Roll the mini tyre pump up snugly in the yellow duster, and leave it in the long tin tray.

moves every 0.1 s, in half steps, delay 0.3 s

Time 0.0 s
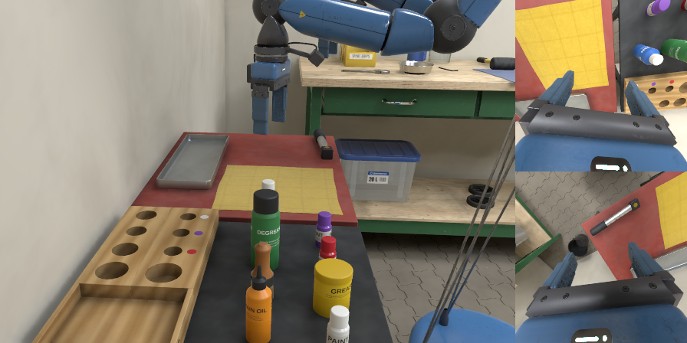C521 R552545611500600500463500407094e624510587 L507565491500600500462500407094e586513478

hold
B502503503
B507509512
B513519525
B519528536
L491508491 B523534543
B526538548
B527540550
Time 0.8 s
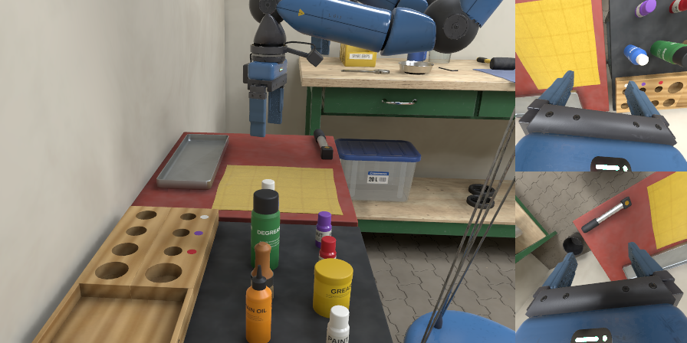C521 R539544599499600499469499405094e612511578 L503564476499600499469499405094e581513467

B526538549
B522534544
B518528537
B513520527
B508510515
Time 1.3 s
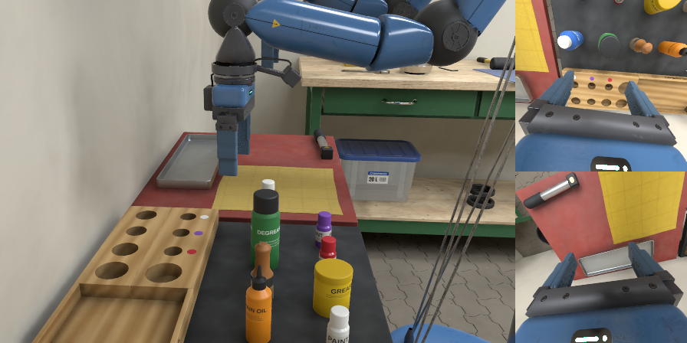C521 R504545557500600500487500401094e580510552 L491566430500600500487500401094e571513437

hold
hold
hold
hold
hold
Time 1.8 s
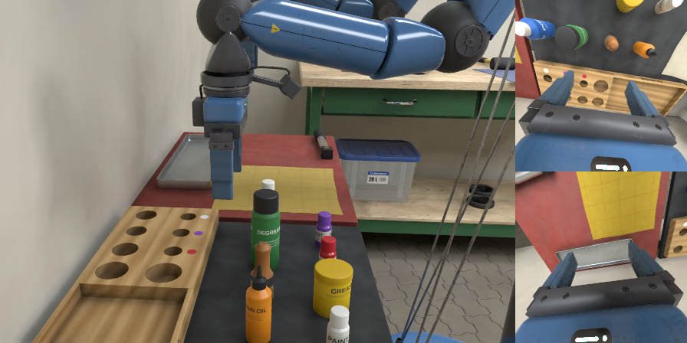C521 R496545545500600500492500400094e573510544 L490565417500600500492500400094e569513429

hold
hold
hold
hold
R503498505
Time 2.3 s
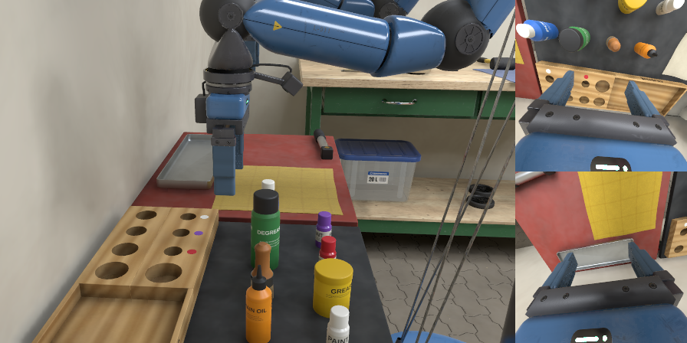C521 R497545545500600500492500400094e573510544 L490565417500600500492500400094e569513429

R505502507500496502462 L505498507500504500500
R510506512501488508500 L514498516500512502500
R524512524501476508500 L527498535499524504500
R547522546501460504500 L545494560499542508500
R565530565502446500500 L560490580498554510500
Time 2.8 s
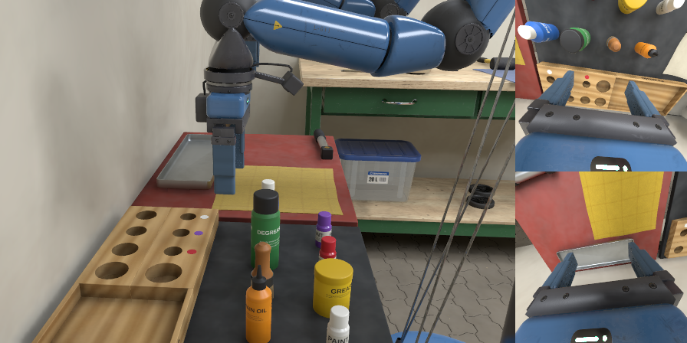C521 R498545547497600500496500400094e575512544 L492565419500600500488500401094e571514430

R573534574502440498500 L569488590498560510500
R575534575503438496500 L570490592496562510500
R573536573503436494500 L568492592494564511500
R571536572501434494500 L567492590494564511500
R572534572501434496500 L565494589492562509500
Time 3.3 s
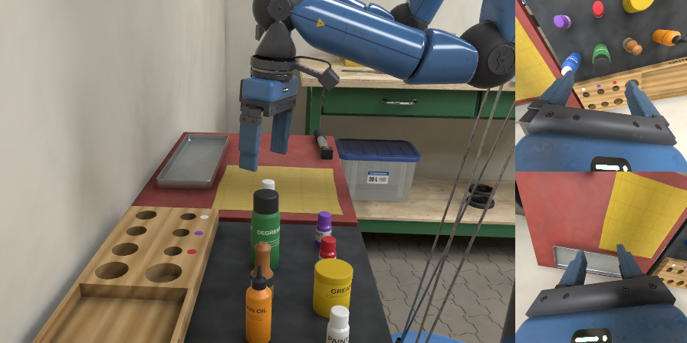C521 R514553564497600500544501410056e591519549 L507563440491600500442495419094e591522436

R573534573502436498500 L566494592492562509500
R573536575502436500500 L568492592490562511500
R571534572502436500500 L567490590490560511500
R566532567502440500500 L563490587488558510500
R556528556502450498500 L551494573491548509500
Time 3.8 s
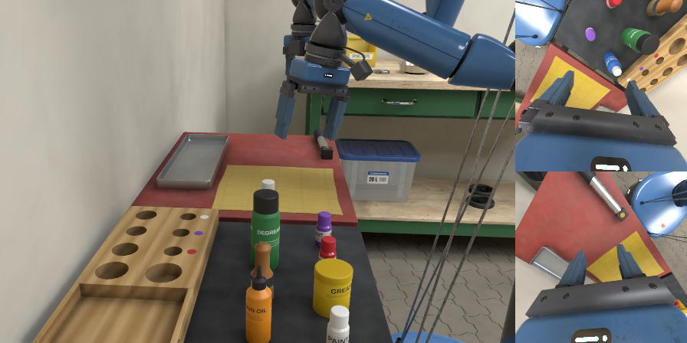C521 R534563584499600499588500452056e605523550 L526560465480598500407482467094e609525437

R536520538500466498500 L535498550493534505500
R519510521500480500500 L518498527498518502500
L506498511500508500500
R502500500502498500500 L502500502
hold
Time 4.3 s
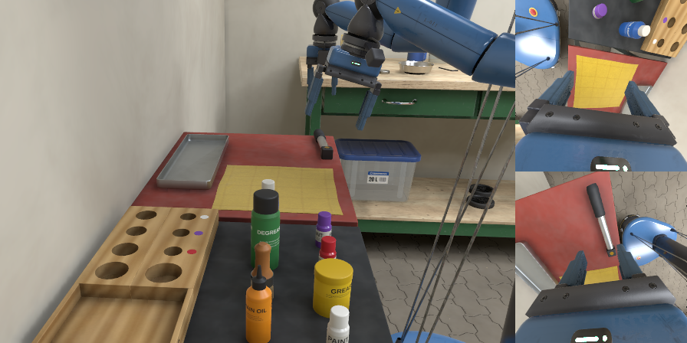C521 R547570596500600499599500489056e611524550 L538559482474597501404474505094e614525434

hold
hold
hold
R500508500e498508502 L500508500e500508500
R500522500e498522502 L500522500e500522500
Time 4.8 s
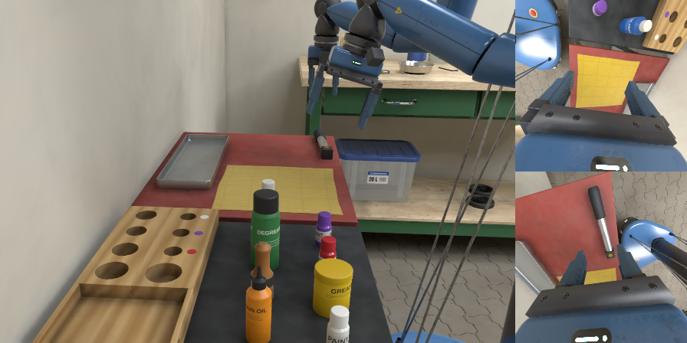C521 R548570597499600500600501491056e612524550 L539559482474597502404474507094e614525434

R500536500e498536502 L500536500e500536500
R500546500e500542500 L500546500e500542500
R500552500e500542500 L500552500e502542498
R500544500e500540500 L500544500e502540498
R500540500e498540500 L500540500e500540500
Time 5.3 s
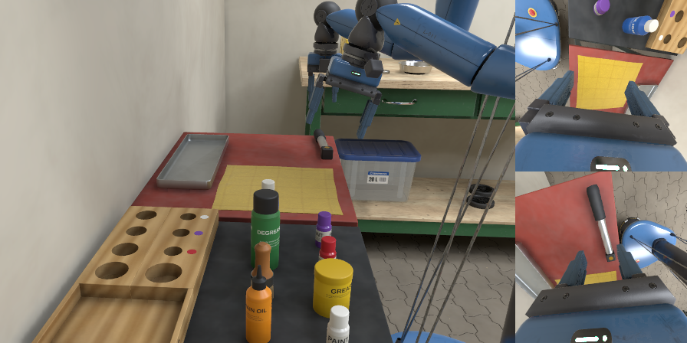C521 R548578597500600500600500491056e612531550 L538566482474597502404474507094e614531434

R500538500e498540502 L500538500e500540500
R500538500e498540502 L500538500e500540500
R500536500e498540502 L500536500e500540500
R500530500e498540502 L500530500e498540502
R500516500e498528502 L500516500e498528502
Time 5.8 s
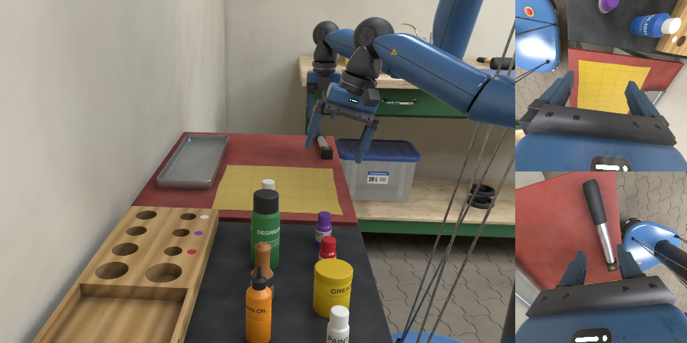C521 R548589597499600500600500491056e612542550 L538578482474597502404474507094e615543434

R500502500
hold
hold
hold
R504512501500496498496
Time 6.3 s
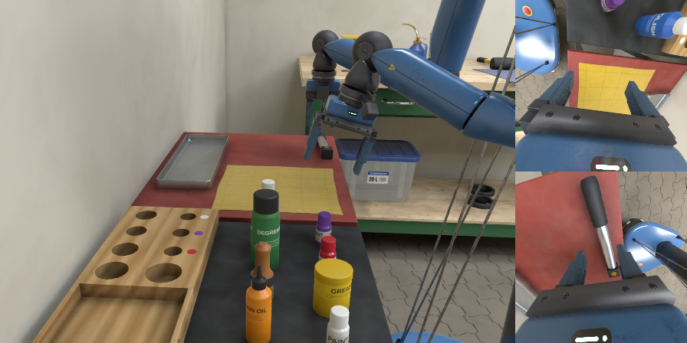C521 R547593597499600500600501491056e611547550 L538582482474597502404474507094e614548434

R508526501500490498500
R510540504500488500500
R510550504500488500500
R508550501500492500500
R504544501500496500500
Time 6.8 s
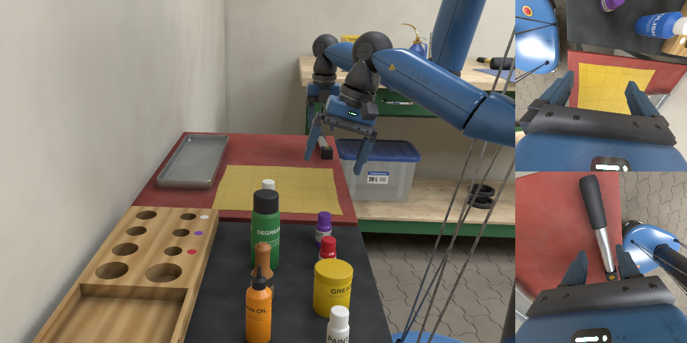C521 R549599597500600500600500497052e612548550 L538582482474597502404474507094e614548434

R500532500
R498520500500500500460
R500508500500500500460
R500502500500500500460
R500500500500500500460
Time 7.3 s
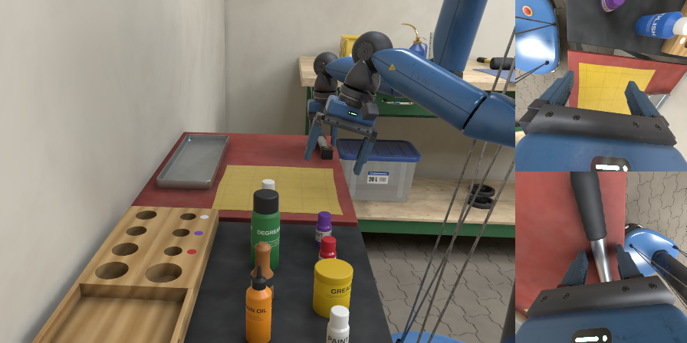C521 R550609598501600500600499501052e613548549 L538582482474597502404474507094e614548434

R500498500500500500469
hold
hold
hold
hold
hold
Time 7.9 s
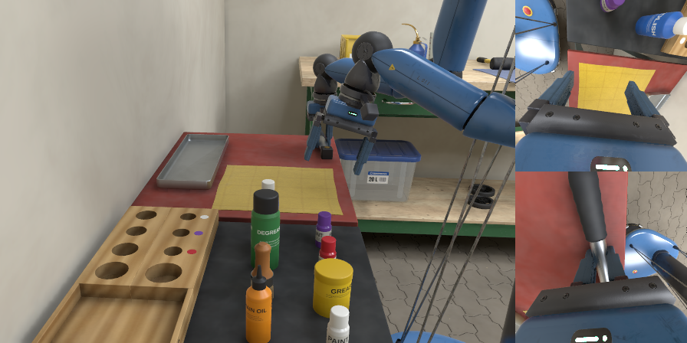C521 R550609598501600500600499501024e613548549 L538582482474597502404474507094e614548434

hold
hold
hold
R500498498
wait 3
R500488500
R498476498
R494462487
R491454468
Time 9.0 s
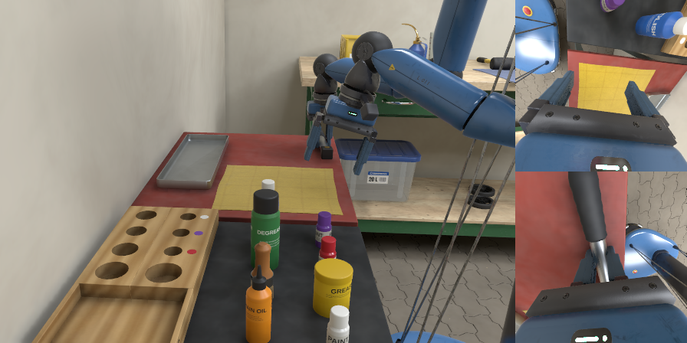C521 R550608597501600500600499501024e613548549 L538582482474597502404474507094e614548434

R481460440
R471470414
R465482399
R462488393
R461494390
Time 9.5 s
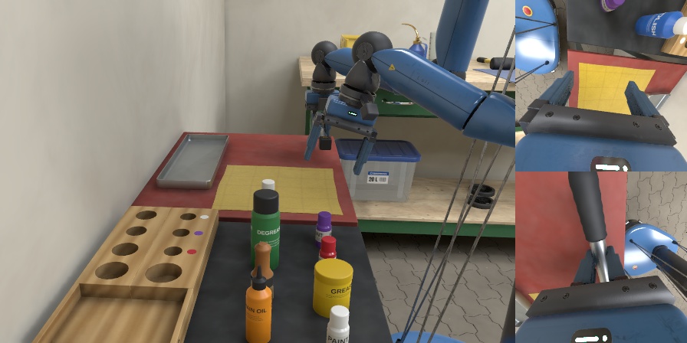C521 R546599588501600500600499501024e614548547 L538582483474597502404474507094e614548434

R461498388500498502500
R463500389
R463500389
R461502390498500500500
R461508390
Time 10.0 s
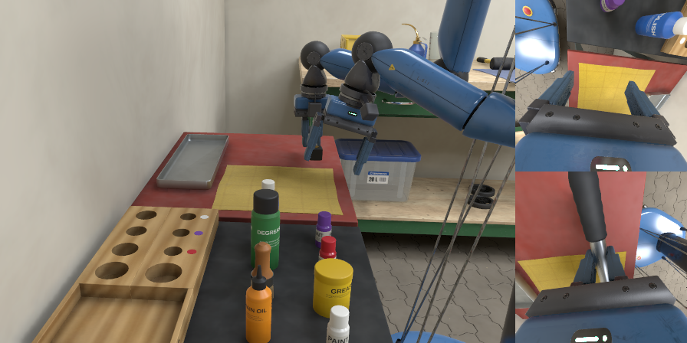C521 R535597555500600501600500502024e614548544 L538582483474597502404474507094e614548434

R462514397
R467520406498498500500
R477518429
R485510457
R493504481
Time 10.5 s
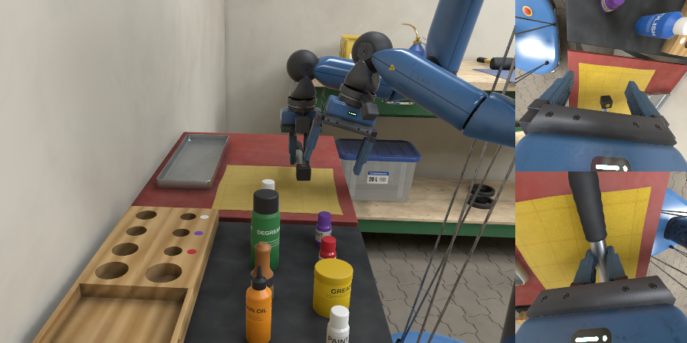C521 R526600529501600501600499502024e606547541 L538582482474597502404474507094e614548434

hold
R500500500
hold
hold
R498506500
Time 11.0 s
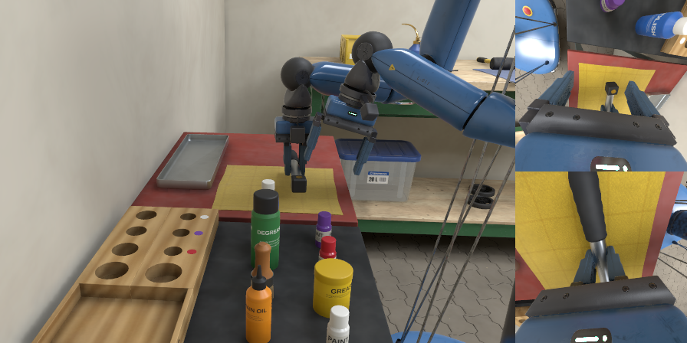C521 R523602521501600500600499503024e601546538 L538582483474597502404474507094e614548434

R498514500
R498524500
R498528500
R498522500
R498514500500500502518
hold
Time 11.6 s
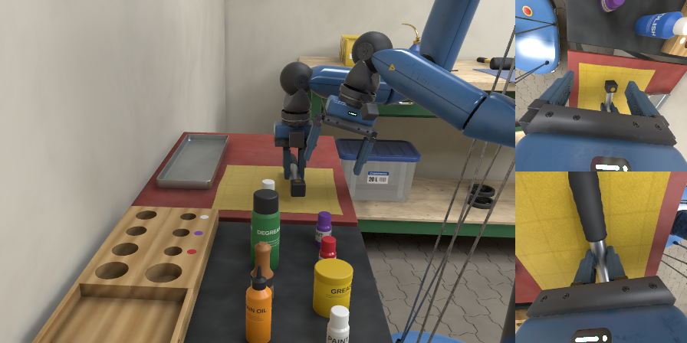C521 R523605521501600500600499503024e601546538 L538582482474597502404474507094e614548434

hold
hold
R502500500
hold
hold
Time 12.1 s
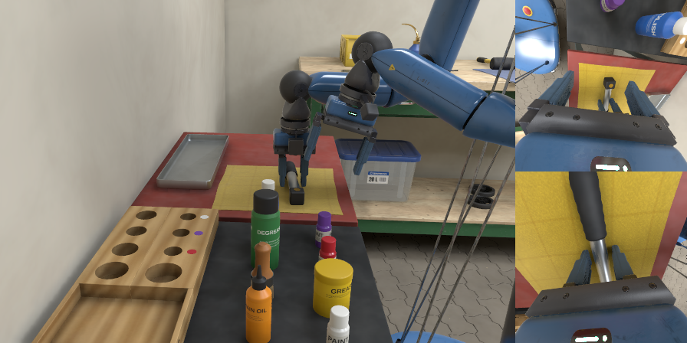C521 R522609521500600500600500503042e600546538 L538582482474597502404474507094e614548434

R500488498 L503506505500500498460
R502474500500500500488 L507516509499500496460
R511460510 L509530520499500494460
R524456524 L514544529500498490500
R547472546500504498500 L519556535500498486460
R567490563500506498500 L520562540499500484460
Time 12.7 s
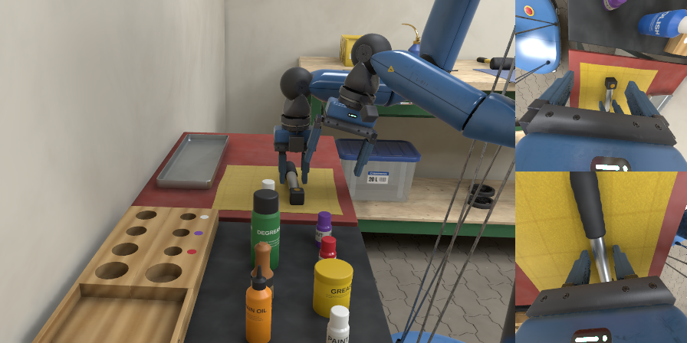C521 R523606521500600500600500503042e601546538 L539584483476597501403476507094e614548434

R578504571500508500500 L517560535499500482469
R576514567500508500500 L514554529501500482500
R563526547500506500500 L509544522501500484500
R547534526502506500500 L506534513500500488500
R529530511 L503522507499500492500
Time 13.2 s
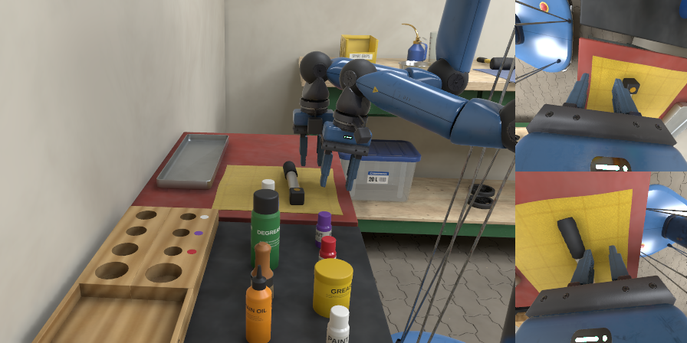C521 R539601536500600499600500498030e620548542 L544601493491600500401491506031e608548440

R514522502500504498500 L502514502501500494500
R506512501 L500506502
hold
hold
hold
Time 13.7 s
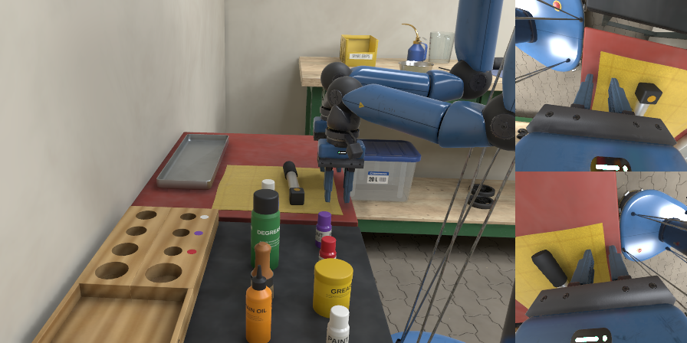C521 R548608541501600499600499493030e628548543 L545608496500600500400500506030e605548443

R500502498 L500500500
R500504500 L500504502500502500500
R500508500 L498508502
R500508500500502500500 L500508500
R500506500 L500508500
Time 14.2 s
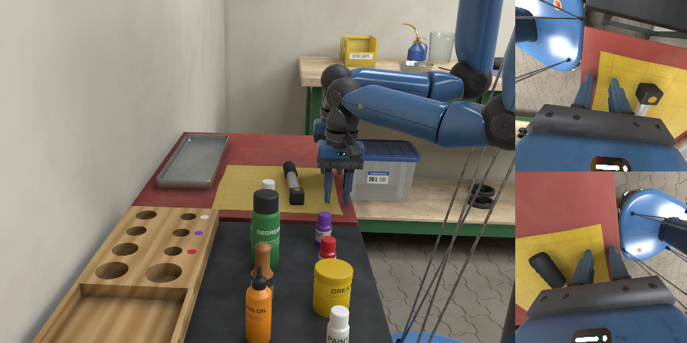C521 R548609541501600500600499493030e628548543 L545609496500600500400500507030e605548443

R500506500 L500508500
R500506500 L500506500
R500498500 L500500500
L500500498
hold
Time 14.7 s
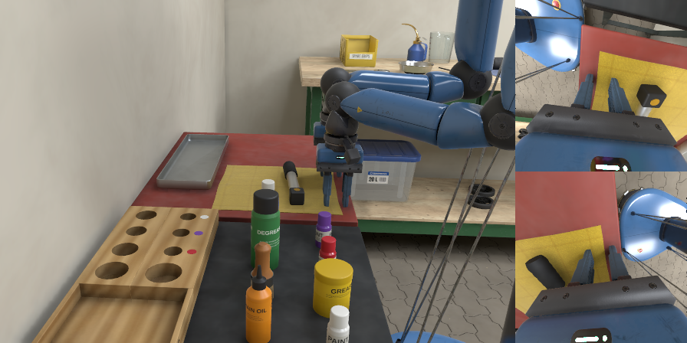C521 R548610541501600500600499492030e628548543 L545610497500600500400500507030e604547443

hold
hold
hold
R500502498 L500502500
R500504498500500500470 L500504500500500500470
hold
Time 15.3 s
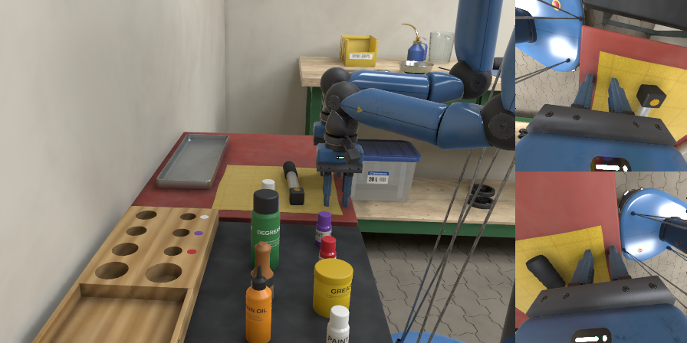C521 R548610541501600499600499492030e628548543 L545610496500600500400500507030e604548443

hold
hold
hold
hold
hold
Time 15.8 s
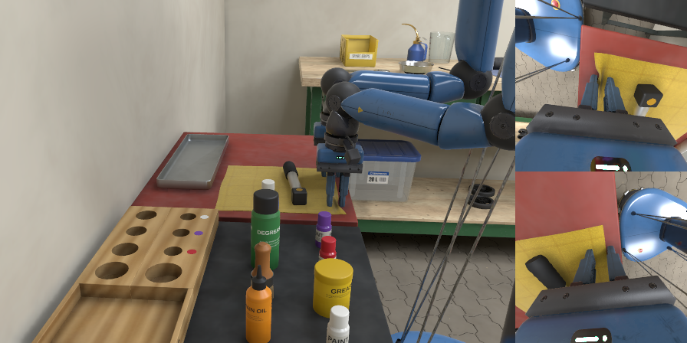C521 R548610541500600500600500492017e628548543 L544610496499600500400499507009e604548443

hold
R504496501501500504500 L504498499500500502500
R510490500501500508500 L511492498499500506500
R525482498500500512500 L527484498500500512500
R541476496501500516500 L541480496501500518500
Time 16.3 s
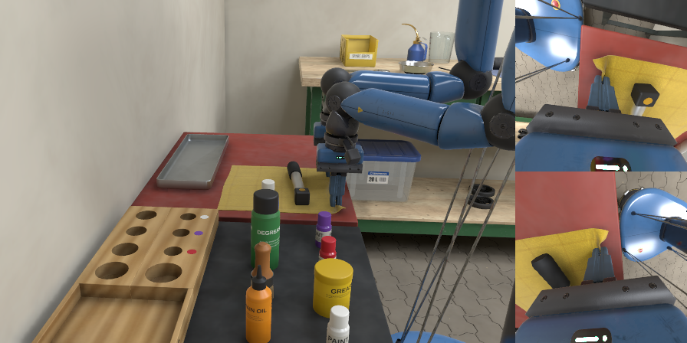C521 R548610541499600500600501492002e629548543 L545610496499600500400499507002e605548442

R552474494503500519500 L553480496501500520500
R554476494501500518500 L555482497501500518500
R541484496500500514500 L541488498502500514500
R525490498500498510500 L525494498503500509500
R502490498501494506500 L506496499502498502500
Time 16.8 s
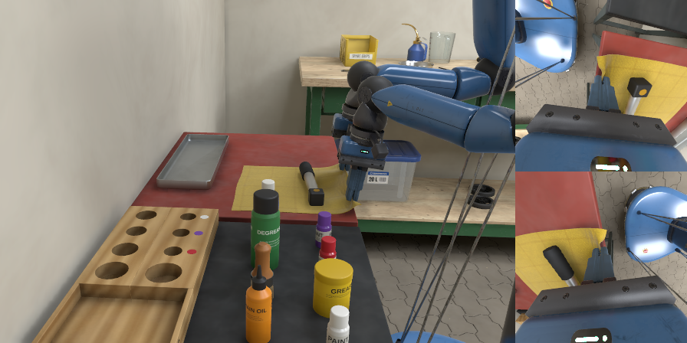C521 R559604540484599501598516492002e648544544 L556606496483599501402483507002e615548432

R484486499500490502500 L492494501500494500500
R466478499500488500500 L482490501500490500500
R456470499500488500500 L474486500500488500500
R451466500500492500500 L468480499500490500500
R449466500500496500500 L466476499498492500500
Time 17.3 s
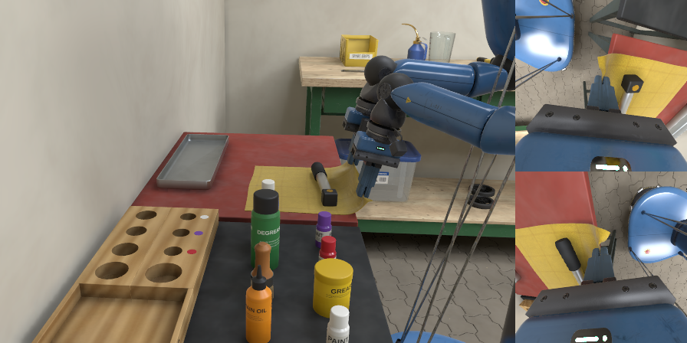C521 R559600539479598500598521499002e651544544 L557604495479598501402479503002e617548430

R446476497 L462478498
R442488497 L462484498500498502500
R442504497 L462492498
R446518497 L462502498
R450528498 L465510501
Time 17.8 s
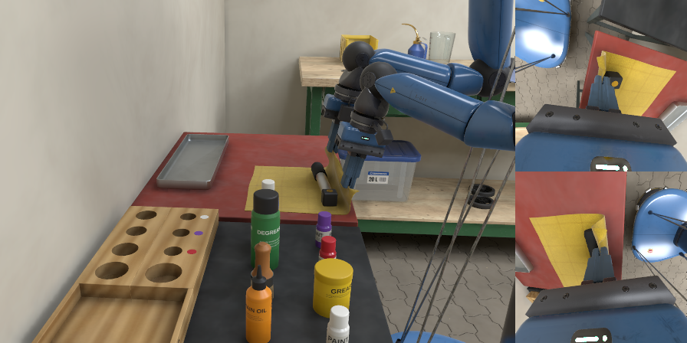C521 R546593539479598499598521503002e639547543 L549599495480598499402480497002e613548435

R456532499 L472516500
R468528499 L482514499
R478518500500500500520 L490508500500500500520
R490508500
L500500500
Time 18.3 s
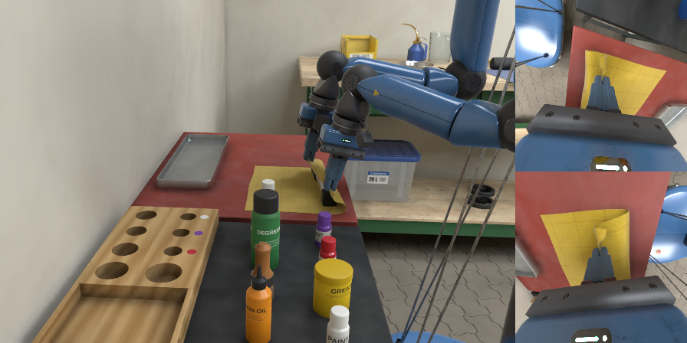C521 R531600538480598499598520503002e623548543 L539601495479598499402479496002e609548439

hold
hold
hold
hold
hold
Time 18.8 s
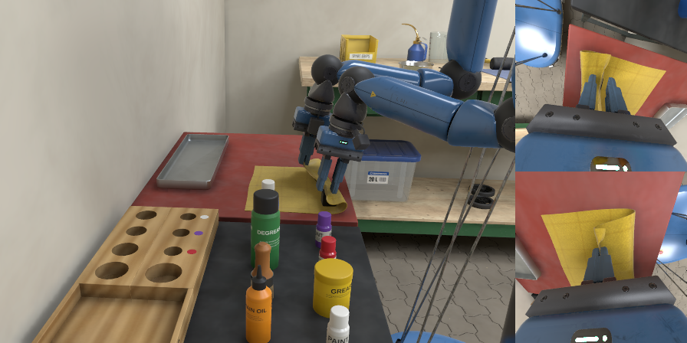C521 R530601539480598499598520503012e621548542 L539601495479598499402479497022e608548440

hold
hold
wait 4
R494496501 L492496501
R486488502 L482488499
R481472503505498505500 L472470498500502502500
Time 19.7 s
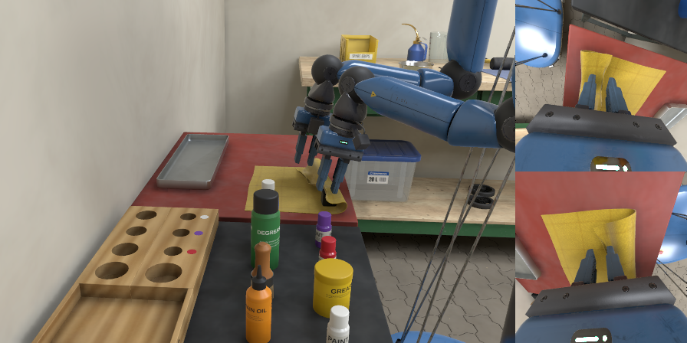C521 R530601539480598499598520503022e622548542 L539601495479598499402479497022e608548440

R483458505512492512540 L464452494500504502540
R500464510532484525540 L454448483500506502540
R520476515551478538540 L444452471501508504540
R534484518564472545540 L437456462501508504540
R536486516571470548540 L434462457499506504540
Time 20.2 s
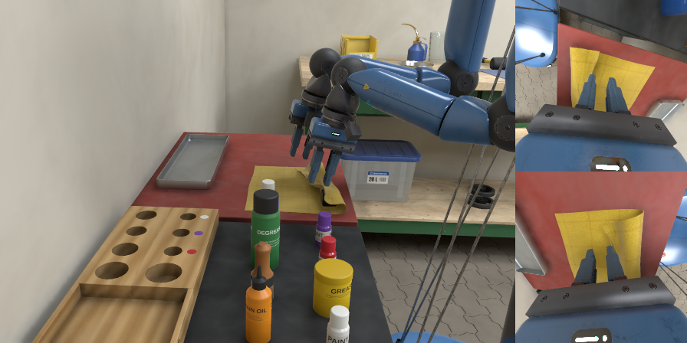C521 R526595540473596505596526509022e624548543 L532594494478598500402478499022e604548443

R534492501568460545540 L432464459499506504540
R531498485562448540530 L433468461499506504532
R527504470557436535500 L448476469500504502500
R525508457553428533500 L467484480498504502500
R527510456548434530500 L485492490
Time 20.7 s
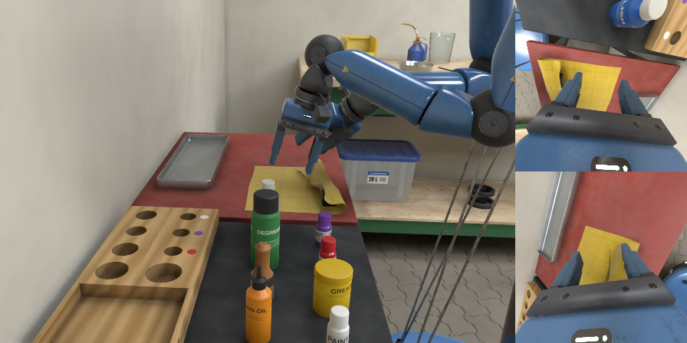C521 R535591542431561539570542558085e647543557 L514583483475597502403475505081e595546445

R527508460544446527500
R522506465538456526500
R517504472531466523500 L500500500
R511504480522478516500
R504500488511490508500
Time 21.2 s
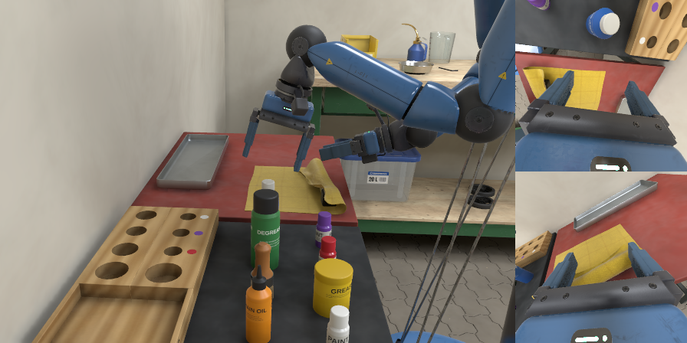C521 R542593531403524510514516598094e654539567 L508580479474597502404474508094e592545445

hold
hold
R474518500
R449538500
R460532500
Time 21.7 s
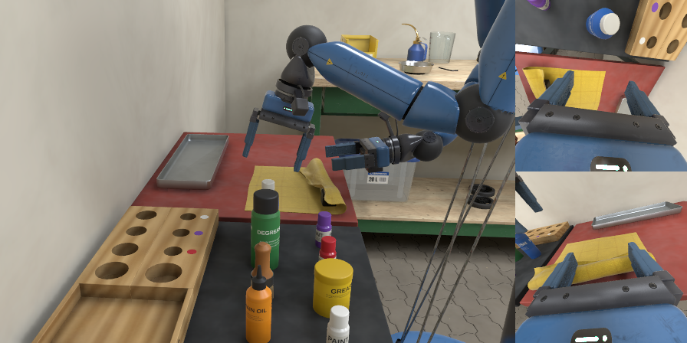C521 R544594528401514498499503600094e655539566 L508580479474597502404474508094e592545445

R486516500
R494510501
R488510502499498496500
R471510502497498493500
R458512499495500491500
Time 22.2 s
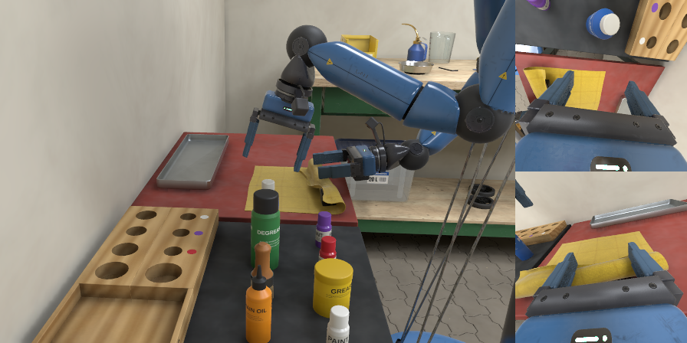C521 R536599527401512499499502600094e650542557 L508580479474597502404474508094e592545445

R447514500496500489500
R445516499496500489500
R445516499496500489500
R446518497496500489500
R448518498495500491500
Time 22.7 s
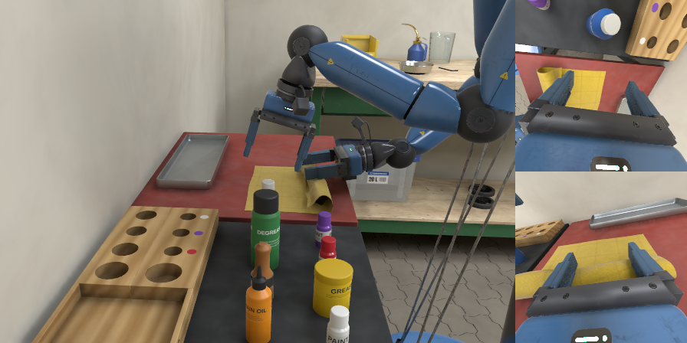C521 R525600528401517498498502600093e644545550 L508580479474597502404474508094e592545445

R452518496495500491500
R460518498495500493500
R470512497495500495500
R486498496
R505480495
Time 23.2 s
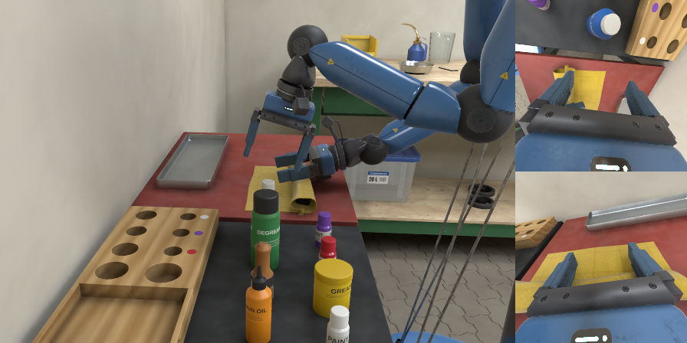C521 R510602527403524498499501600094e633548545 L508580479474597502404474508094e592545445

R549462498497500508500
R593456499498500514500
R609464499497500518500
R597474499499500518500
R557486499500500512500
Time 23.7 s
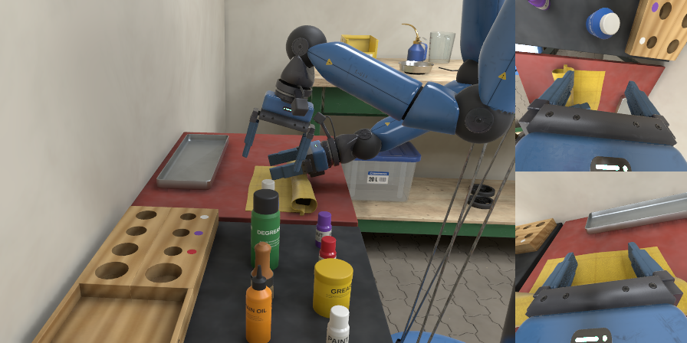C521 R514598528403523498499503600094e642546549 L507580479474597502404474508094e592545445

R518496501
hold
hold
R500498498
L502498500
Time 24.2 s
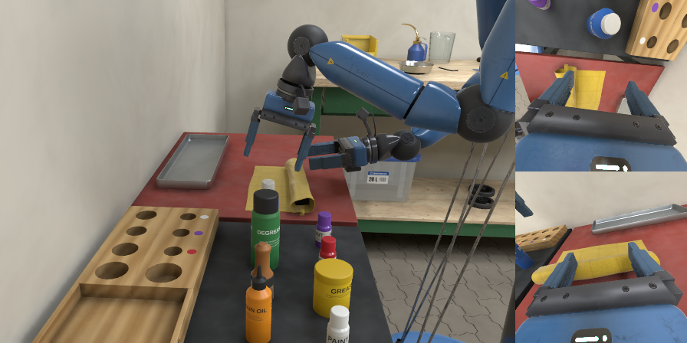C521 R531594528401514498499503600094e651543555 L508580479474597502404474508094e592545445

R481510503500502500500
R444530507500504500500
R438534506500504500500
R465522504
R488510502
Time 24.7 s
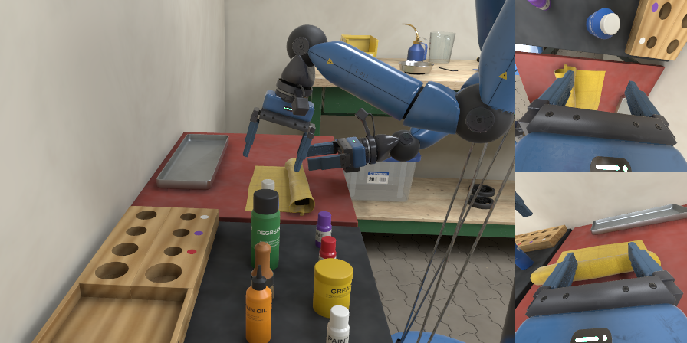C521 R527596528401513499499503600094e646545551 L508579479474597502404474508094e592545445

R494508501499500496500
R482510501
R463510502497500493500
R449512500497500491500
R443514501498500489500
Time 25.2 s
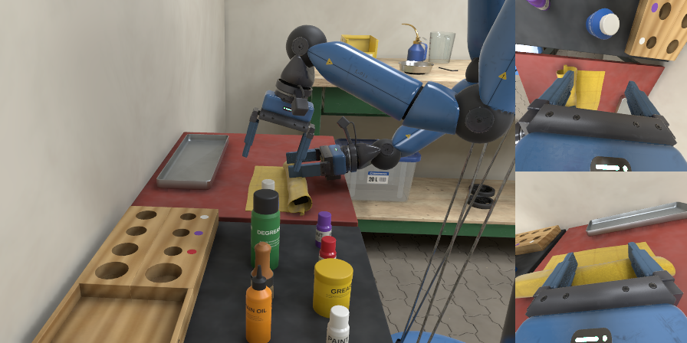C521 R519599529401513501501502600094e639546548 L508580479474597502404474508094e592545445

R443516501498500489500
R445516501498500489500
R447518502495500491500
R447518500495500491500
R454518499497500491500
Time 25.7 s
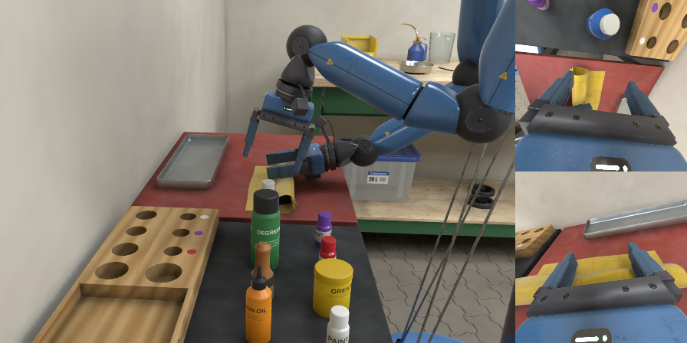C521 R505600529402518501501502600094e630548544 L508580479474597502404474508094e592545445

R464516498497500493500
R476504498497500495500
R490486496
R527468496497500504500
R577458498498500512500
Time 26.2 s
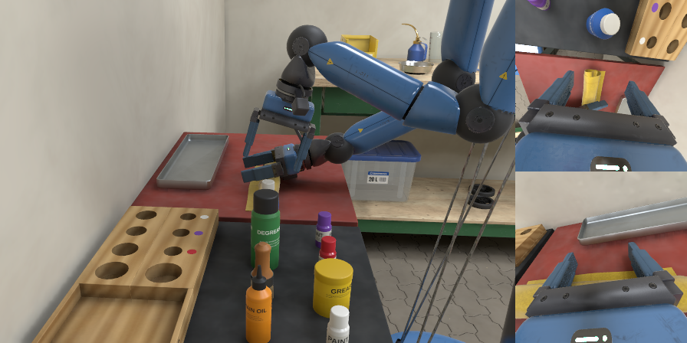C521 R491603529403525501501502600094e617548542 L508580479474597502404474508094e592545445

R608460499499500516500
R610468497499500518500
R579480498500500514500
R535490497501500508500
hold
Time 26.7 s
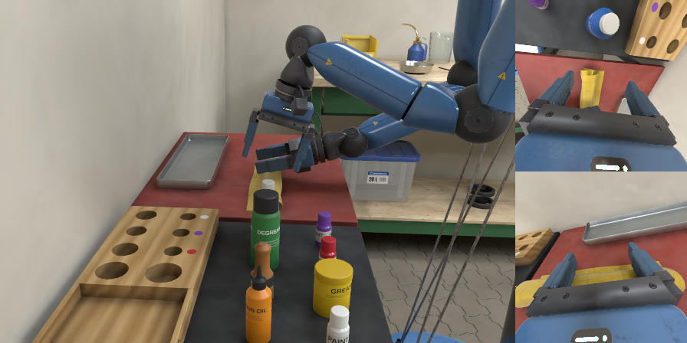C521 R507595529402519501501503600094e636547546 L508580479474597502404474508094e592545445

R498500498
hold
R488510502500502500500
R460528508500508500500
R454532507500508500500
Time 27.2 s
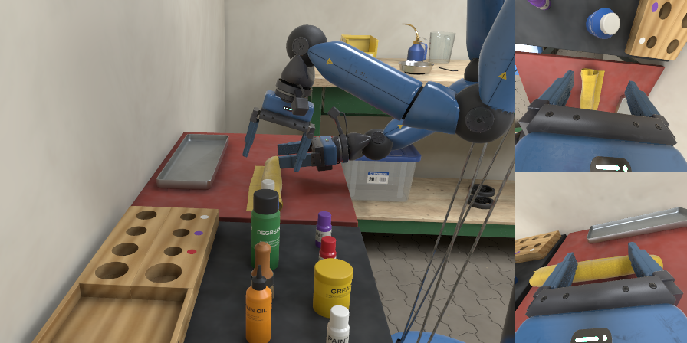C521 R514594529401514501501503600094e639546548 L507580479474597502404474508094e592545445

R473524504500504500500
R489512502
R490508500498500498500
R480508501499500496500
R463510502497500491500
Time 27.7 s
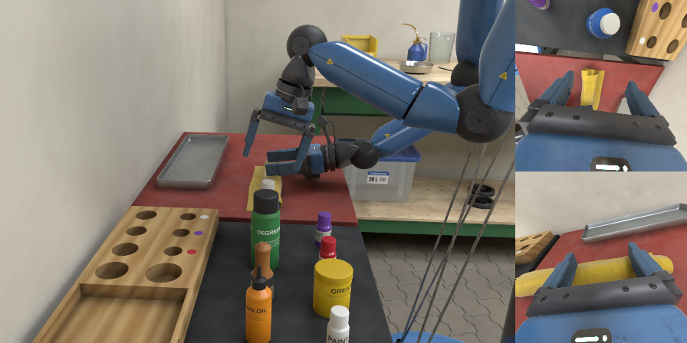C521 R506599530401513505506503600094e629548544 L507580479474597502404474508094e592545445

R449512502497500491500
R441512503497500491500
R439514502498500489500
R441514503496500489500
R443516501495498491500
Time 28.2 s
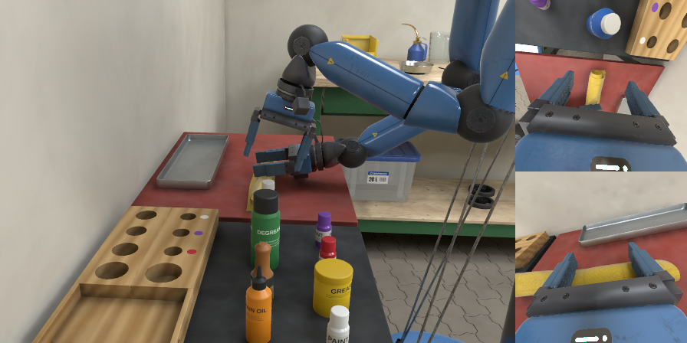C521 R496600531402516506506502600094e619548542 L508580479474597502404474508094e592545445

R447516502495498491500
R453516501
R462514500497500495500
R476504500497500495500
R490486498
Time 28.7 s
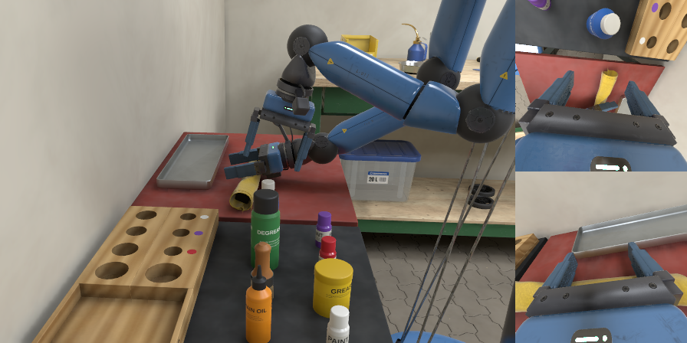C521 R480602532403524505505502600094e603546540 L508580479474597502404474508094e592545445

R525468496497500504500
R576456496498500512500
R608458495499502516500
R612466494501502518500
R582480493502500514500
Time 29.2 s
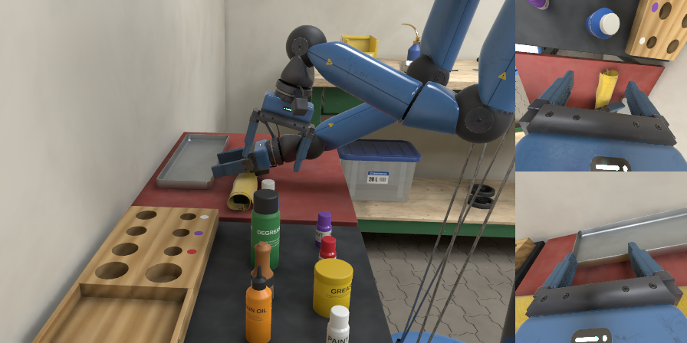C521 R477600531403525504505503600094e603546540 L507580479474597502404474508094e592545445

R537492496
hold
R498500500500500502500
hold
hold
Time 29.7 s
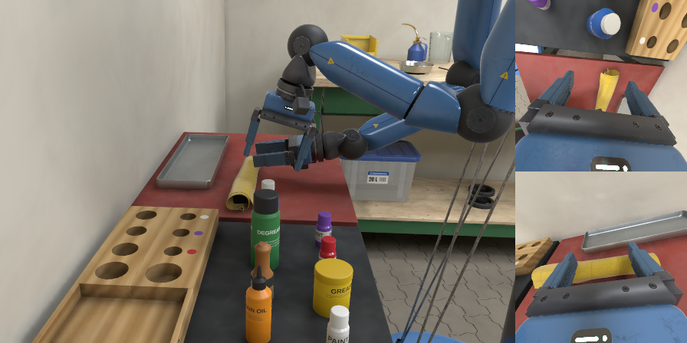C521 R499593530401514505506503600094e626548544 L508579479474597502404474508094e592545445

hold
hold
hold
R500498502490506496500
R497496504479514493500
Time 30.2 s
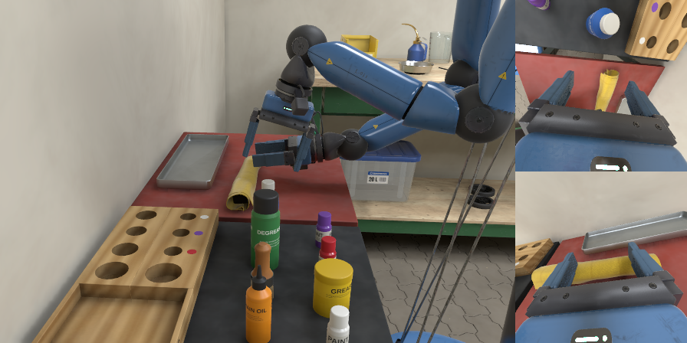C521 R499593530401513505506503600094e626548544 L508580479474597502404474508094e592545445

R495494505471522489500
R495492507465528488500
R496492510463530488500
R494490511455536489500
R492488513443550489500
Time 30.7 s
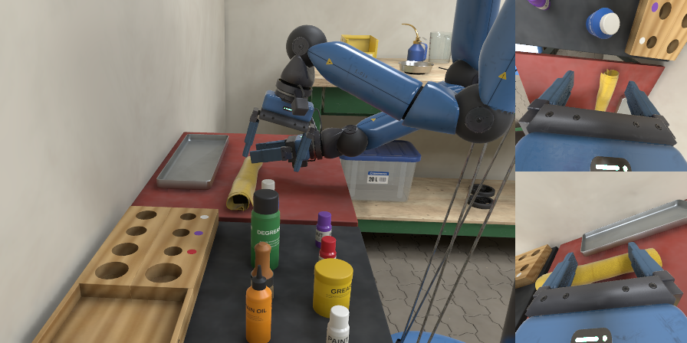C521 R499592531403519513516516597094e626548544 L508580479474597502404474508094e592545445

R495492507436558484470
R496500497433554477500
R497510483432544469500
R497518469428534458500
R500520462429528452500
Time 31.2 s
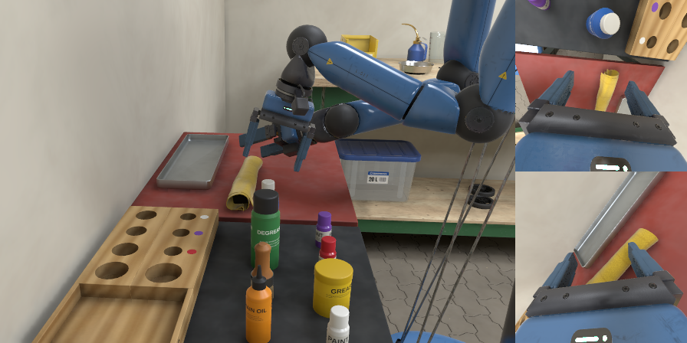C521 R497590534419546537559555559094e616548540 L508580479474597502404474508094e592545445

R500518460433528449500
R502516464446524455500
R502510476465516468500
R502504486481510481500
R503500494491504492500
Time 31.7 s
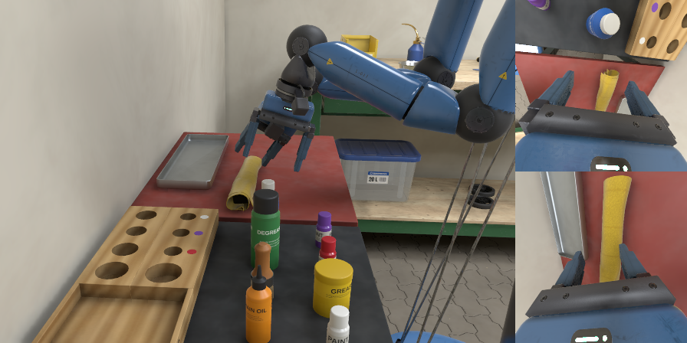C521 R496594525457589513590543501064e597545537 L508580479474597502404474508094e592545445

R502500500
R502500500500500500500
R500500500
R500508500500500500496
R498520498500502500500
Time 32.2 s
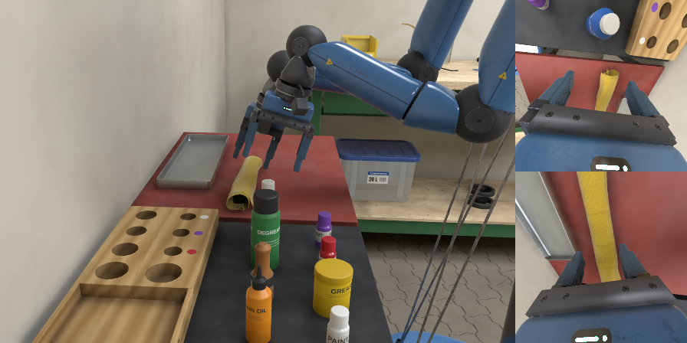C521 R497595523469595503595531490064e593544537 L508580479474597502404474508094e592545445

R496534497
R490546498
R490544500
R490532500
R494518501500500500460
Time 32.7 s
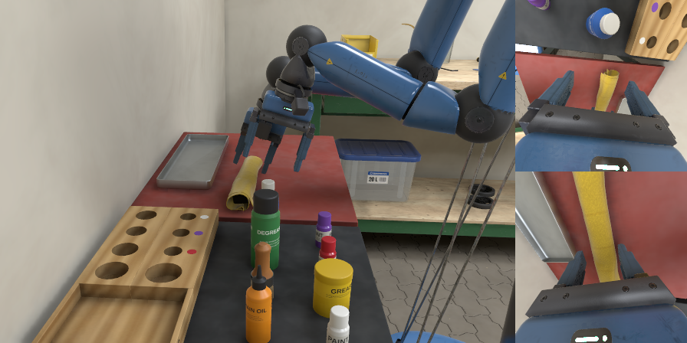C521 R496601522469595503595531489060e592543536 L508580479474597502404474508094e592545445

R498506500500500500460
R500500500500500500490
R502498500500500500490
R502500500500500500490
R500500500500500500490
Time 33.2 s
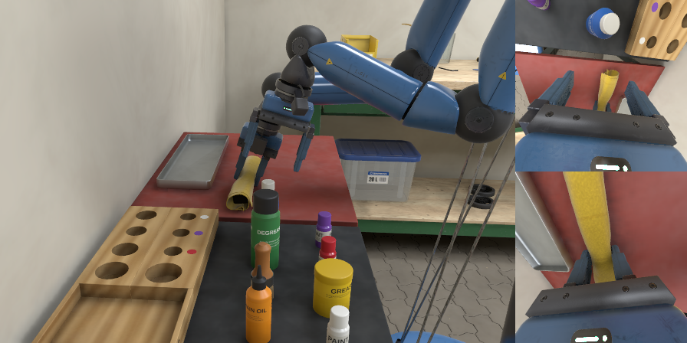C521 R494607522469595503595531489031e590543536 L508580479474597502404474508094e592545445

R500500500500500500490
R502500500500500500490
R502500500500500500490
R500500500500500500490
hold
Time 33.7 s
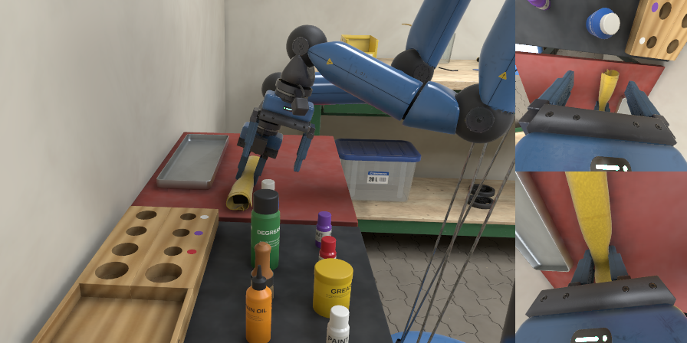C521 R494607522469595503595531489029e590543536 L508580479474597502404474508094e592545445

hold
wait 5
R500488500
R500472502
R488454510500500502500
R476442524501500504500
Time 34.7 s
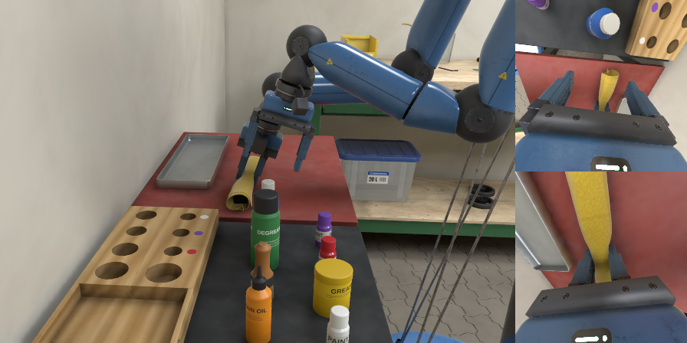C521 R494607522469595503595531489029e590543536 L508580479474597502404474508094e592545445

R452446547501498508500
R430462570500496512500
R416478584502498514500
R411490589502498514500
R411496587502496514500
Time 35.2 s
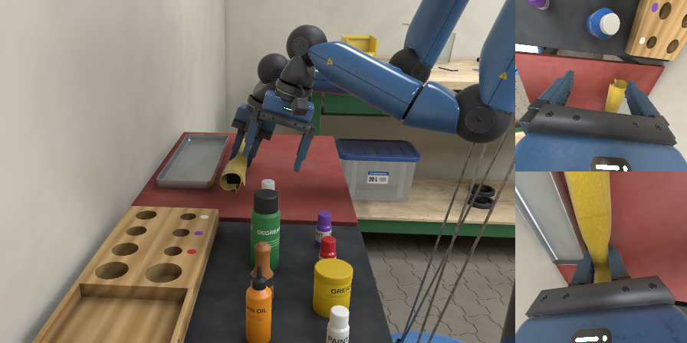C521 R487595530465594503593535491029e585541539 L508580479474597502404474508094e592545445

R415498586501496516500
R425502577501498516500
R435506565502498514500
R454506545502498511500
R471502528501500506500
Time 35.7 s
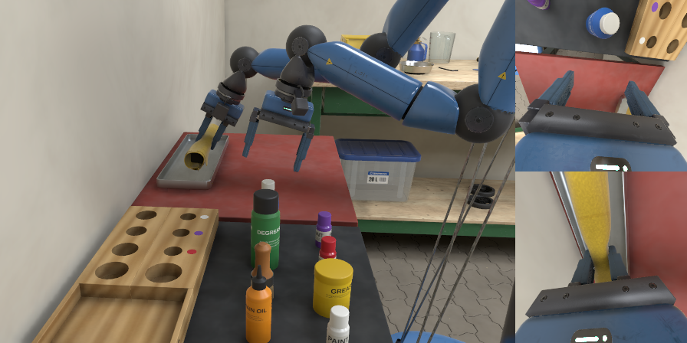C521 R463593554453588503588547494029e569531547 L507580479474597502404474508094e592545445

R488500512
R497498504
hold
hold
hold
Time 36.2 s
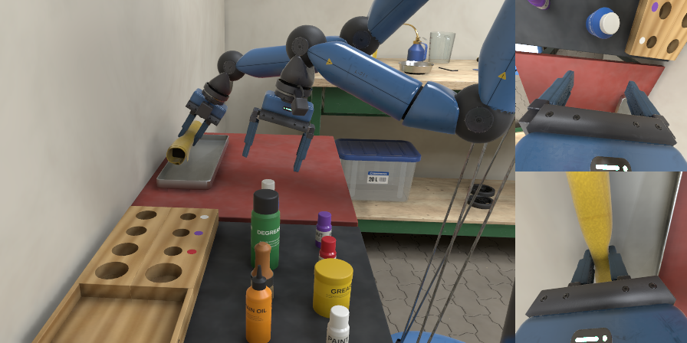C521 R454595563447585503585553495029e562525551 L507580479474597502404474508094e592545445

hold
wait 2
R502506498
R504516499
R508528499
R512536500
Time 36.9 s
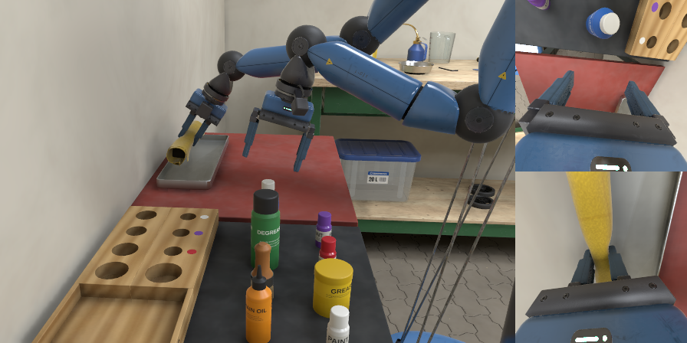C521 R454595563447585503585553495029e562525551 L508580479474597502404474508094e592545445

R518534499
R518524499
R514512500
R510504500
hold
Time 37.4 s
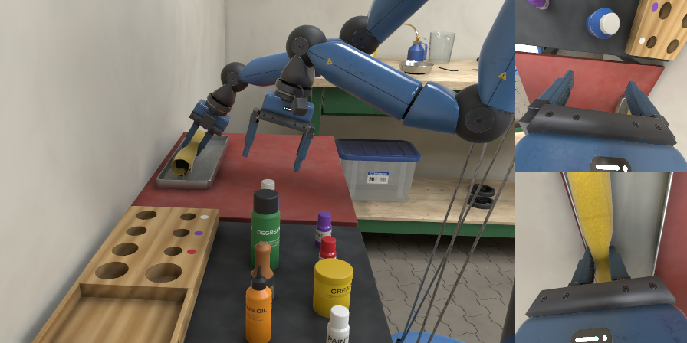C521 R457603563447585503585553495029e563526550 L507580479474597502404474508094e592545445

hold
hold
hold
R500498500500498502517
hold
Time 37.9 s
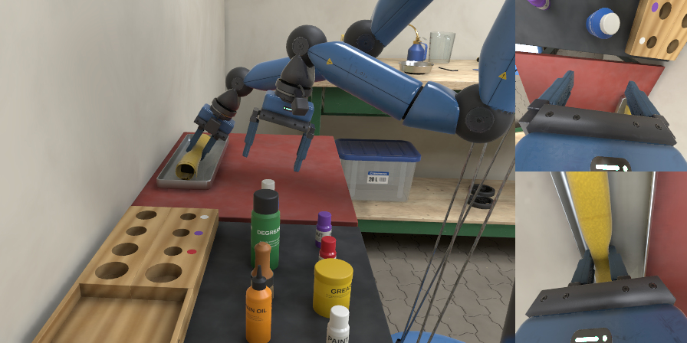C521 R459605563447585503585553495029e564528550 L508580479474597502404474508094e592545445

R502500500500500500500
hold
hold
hold
R502498500
R506490499
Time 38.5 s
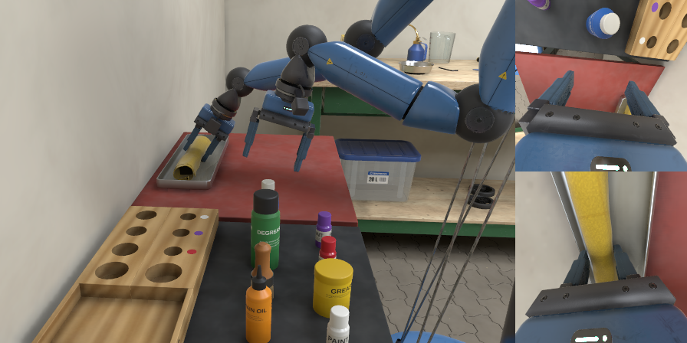C521 R459605563447585503584553495046e564528550 L508580479474597502404474508094e592545445

R512478498
R525460498
R537444498500500500540
R551432498500500500540
R563424496500500500540
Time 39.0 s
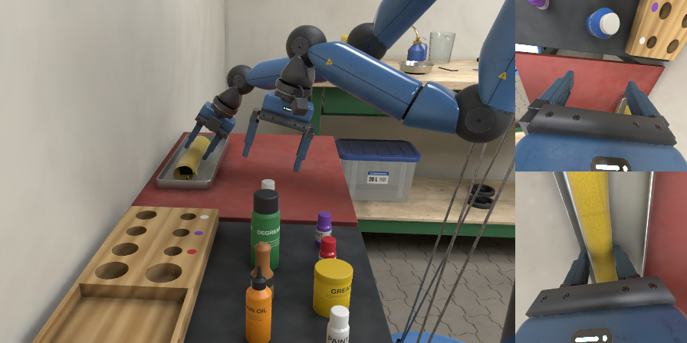C521 R461601562447585503585553495046e570532550 L507580479474597502404474508094e592545445

R572424495500500500540
R572430495500500500534
R555446497
R533466497
R514484500
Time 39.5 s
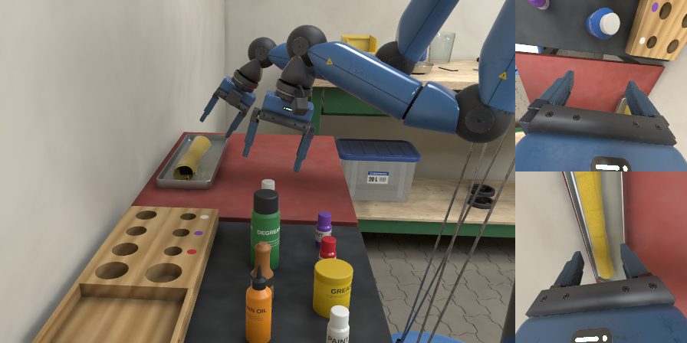C521 R477582561447584503584554495081e588542548 L508580479474597502404474508094e592545445

R504496501
hold
hold
hold
hold
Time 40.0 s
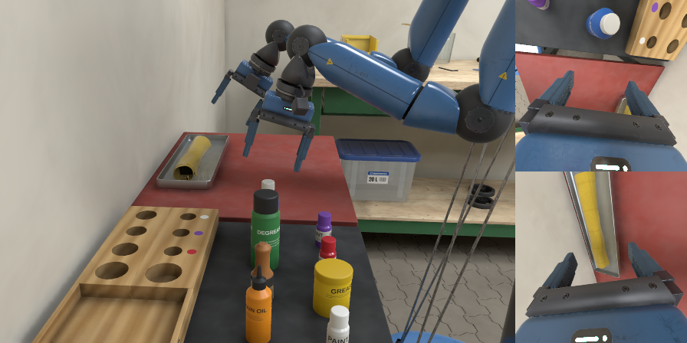C521 R483576561447585503584553495094e592543547 L508580479474597502404474508094e592545445

R500500500
hold
hold
hold
hold
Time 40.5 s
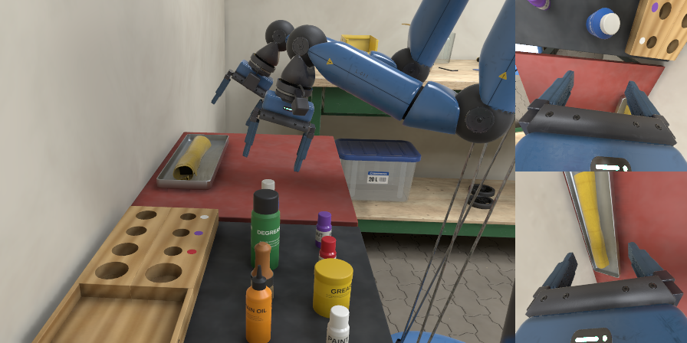C521 R483576561447585503584553495094e592543547 L508580479474597502404474508094e592545445

hold
hold
hold
hold
hold
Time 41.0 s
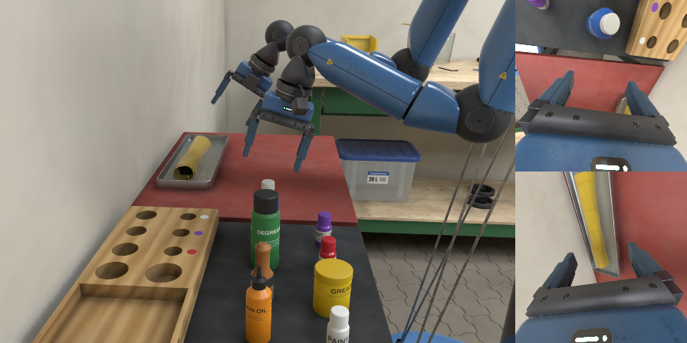C521 R483576561447585503584553495094e592543547 L508580479474597502404474508094e592545445

done
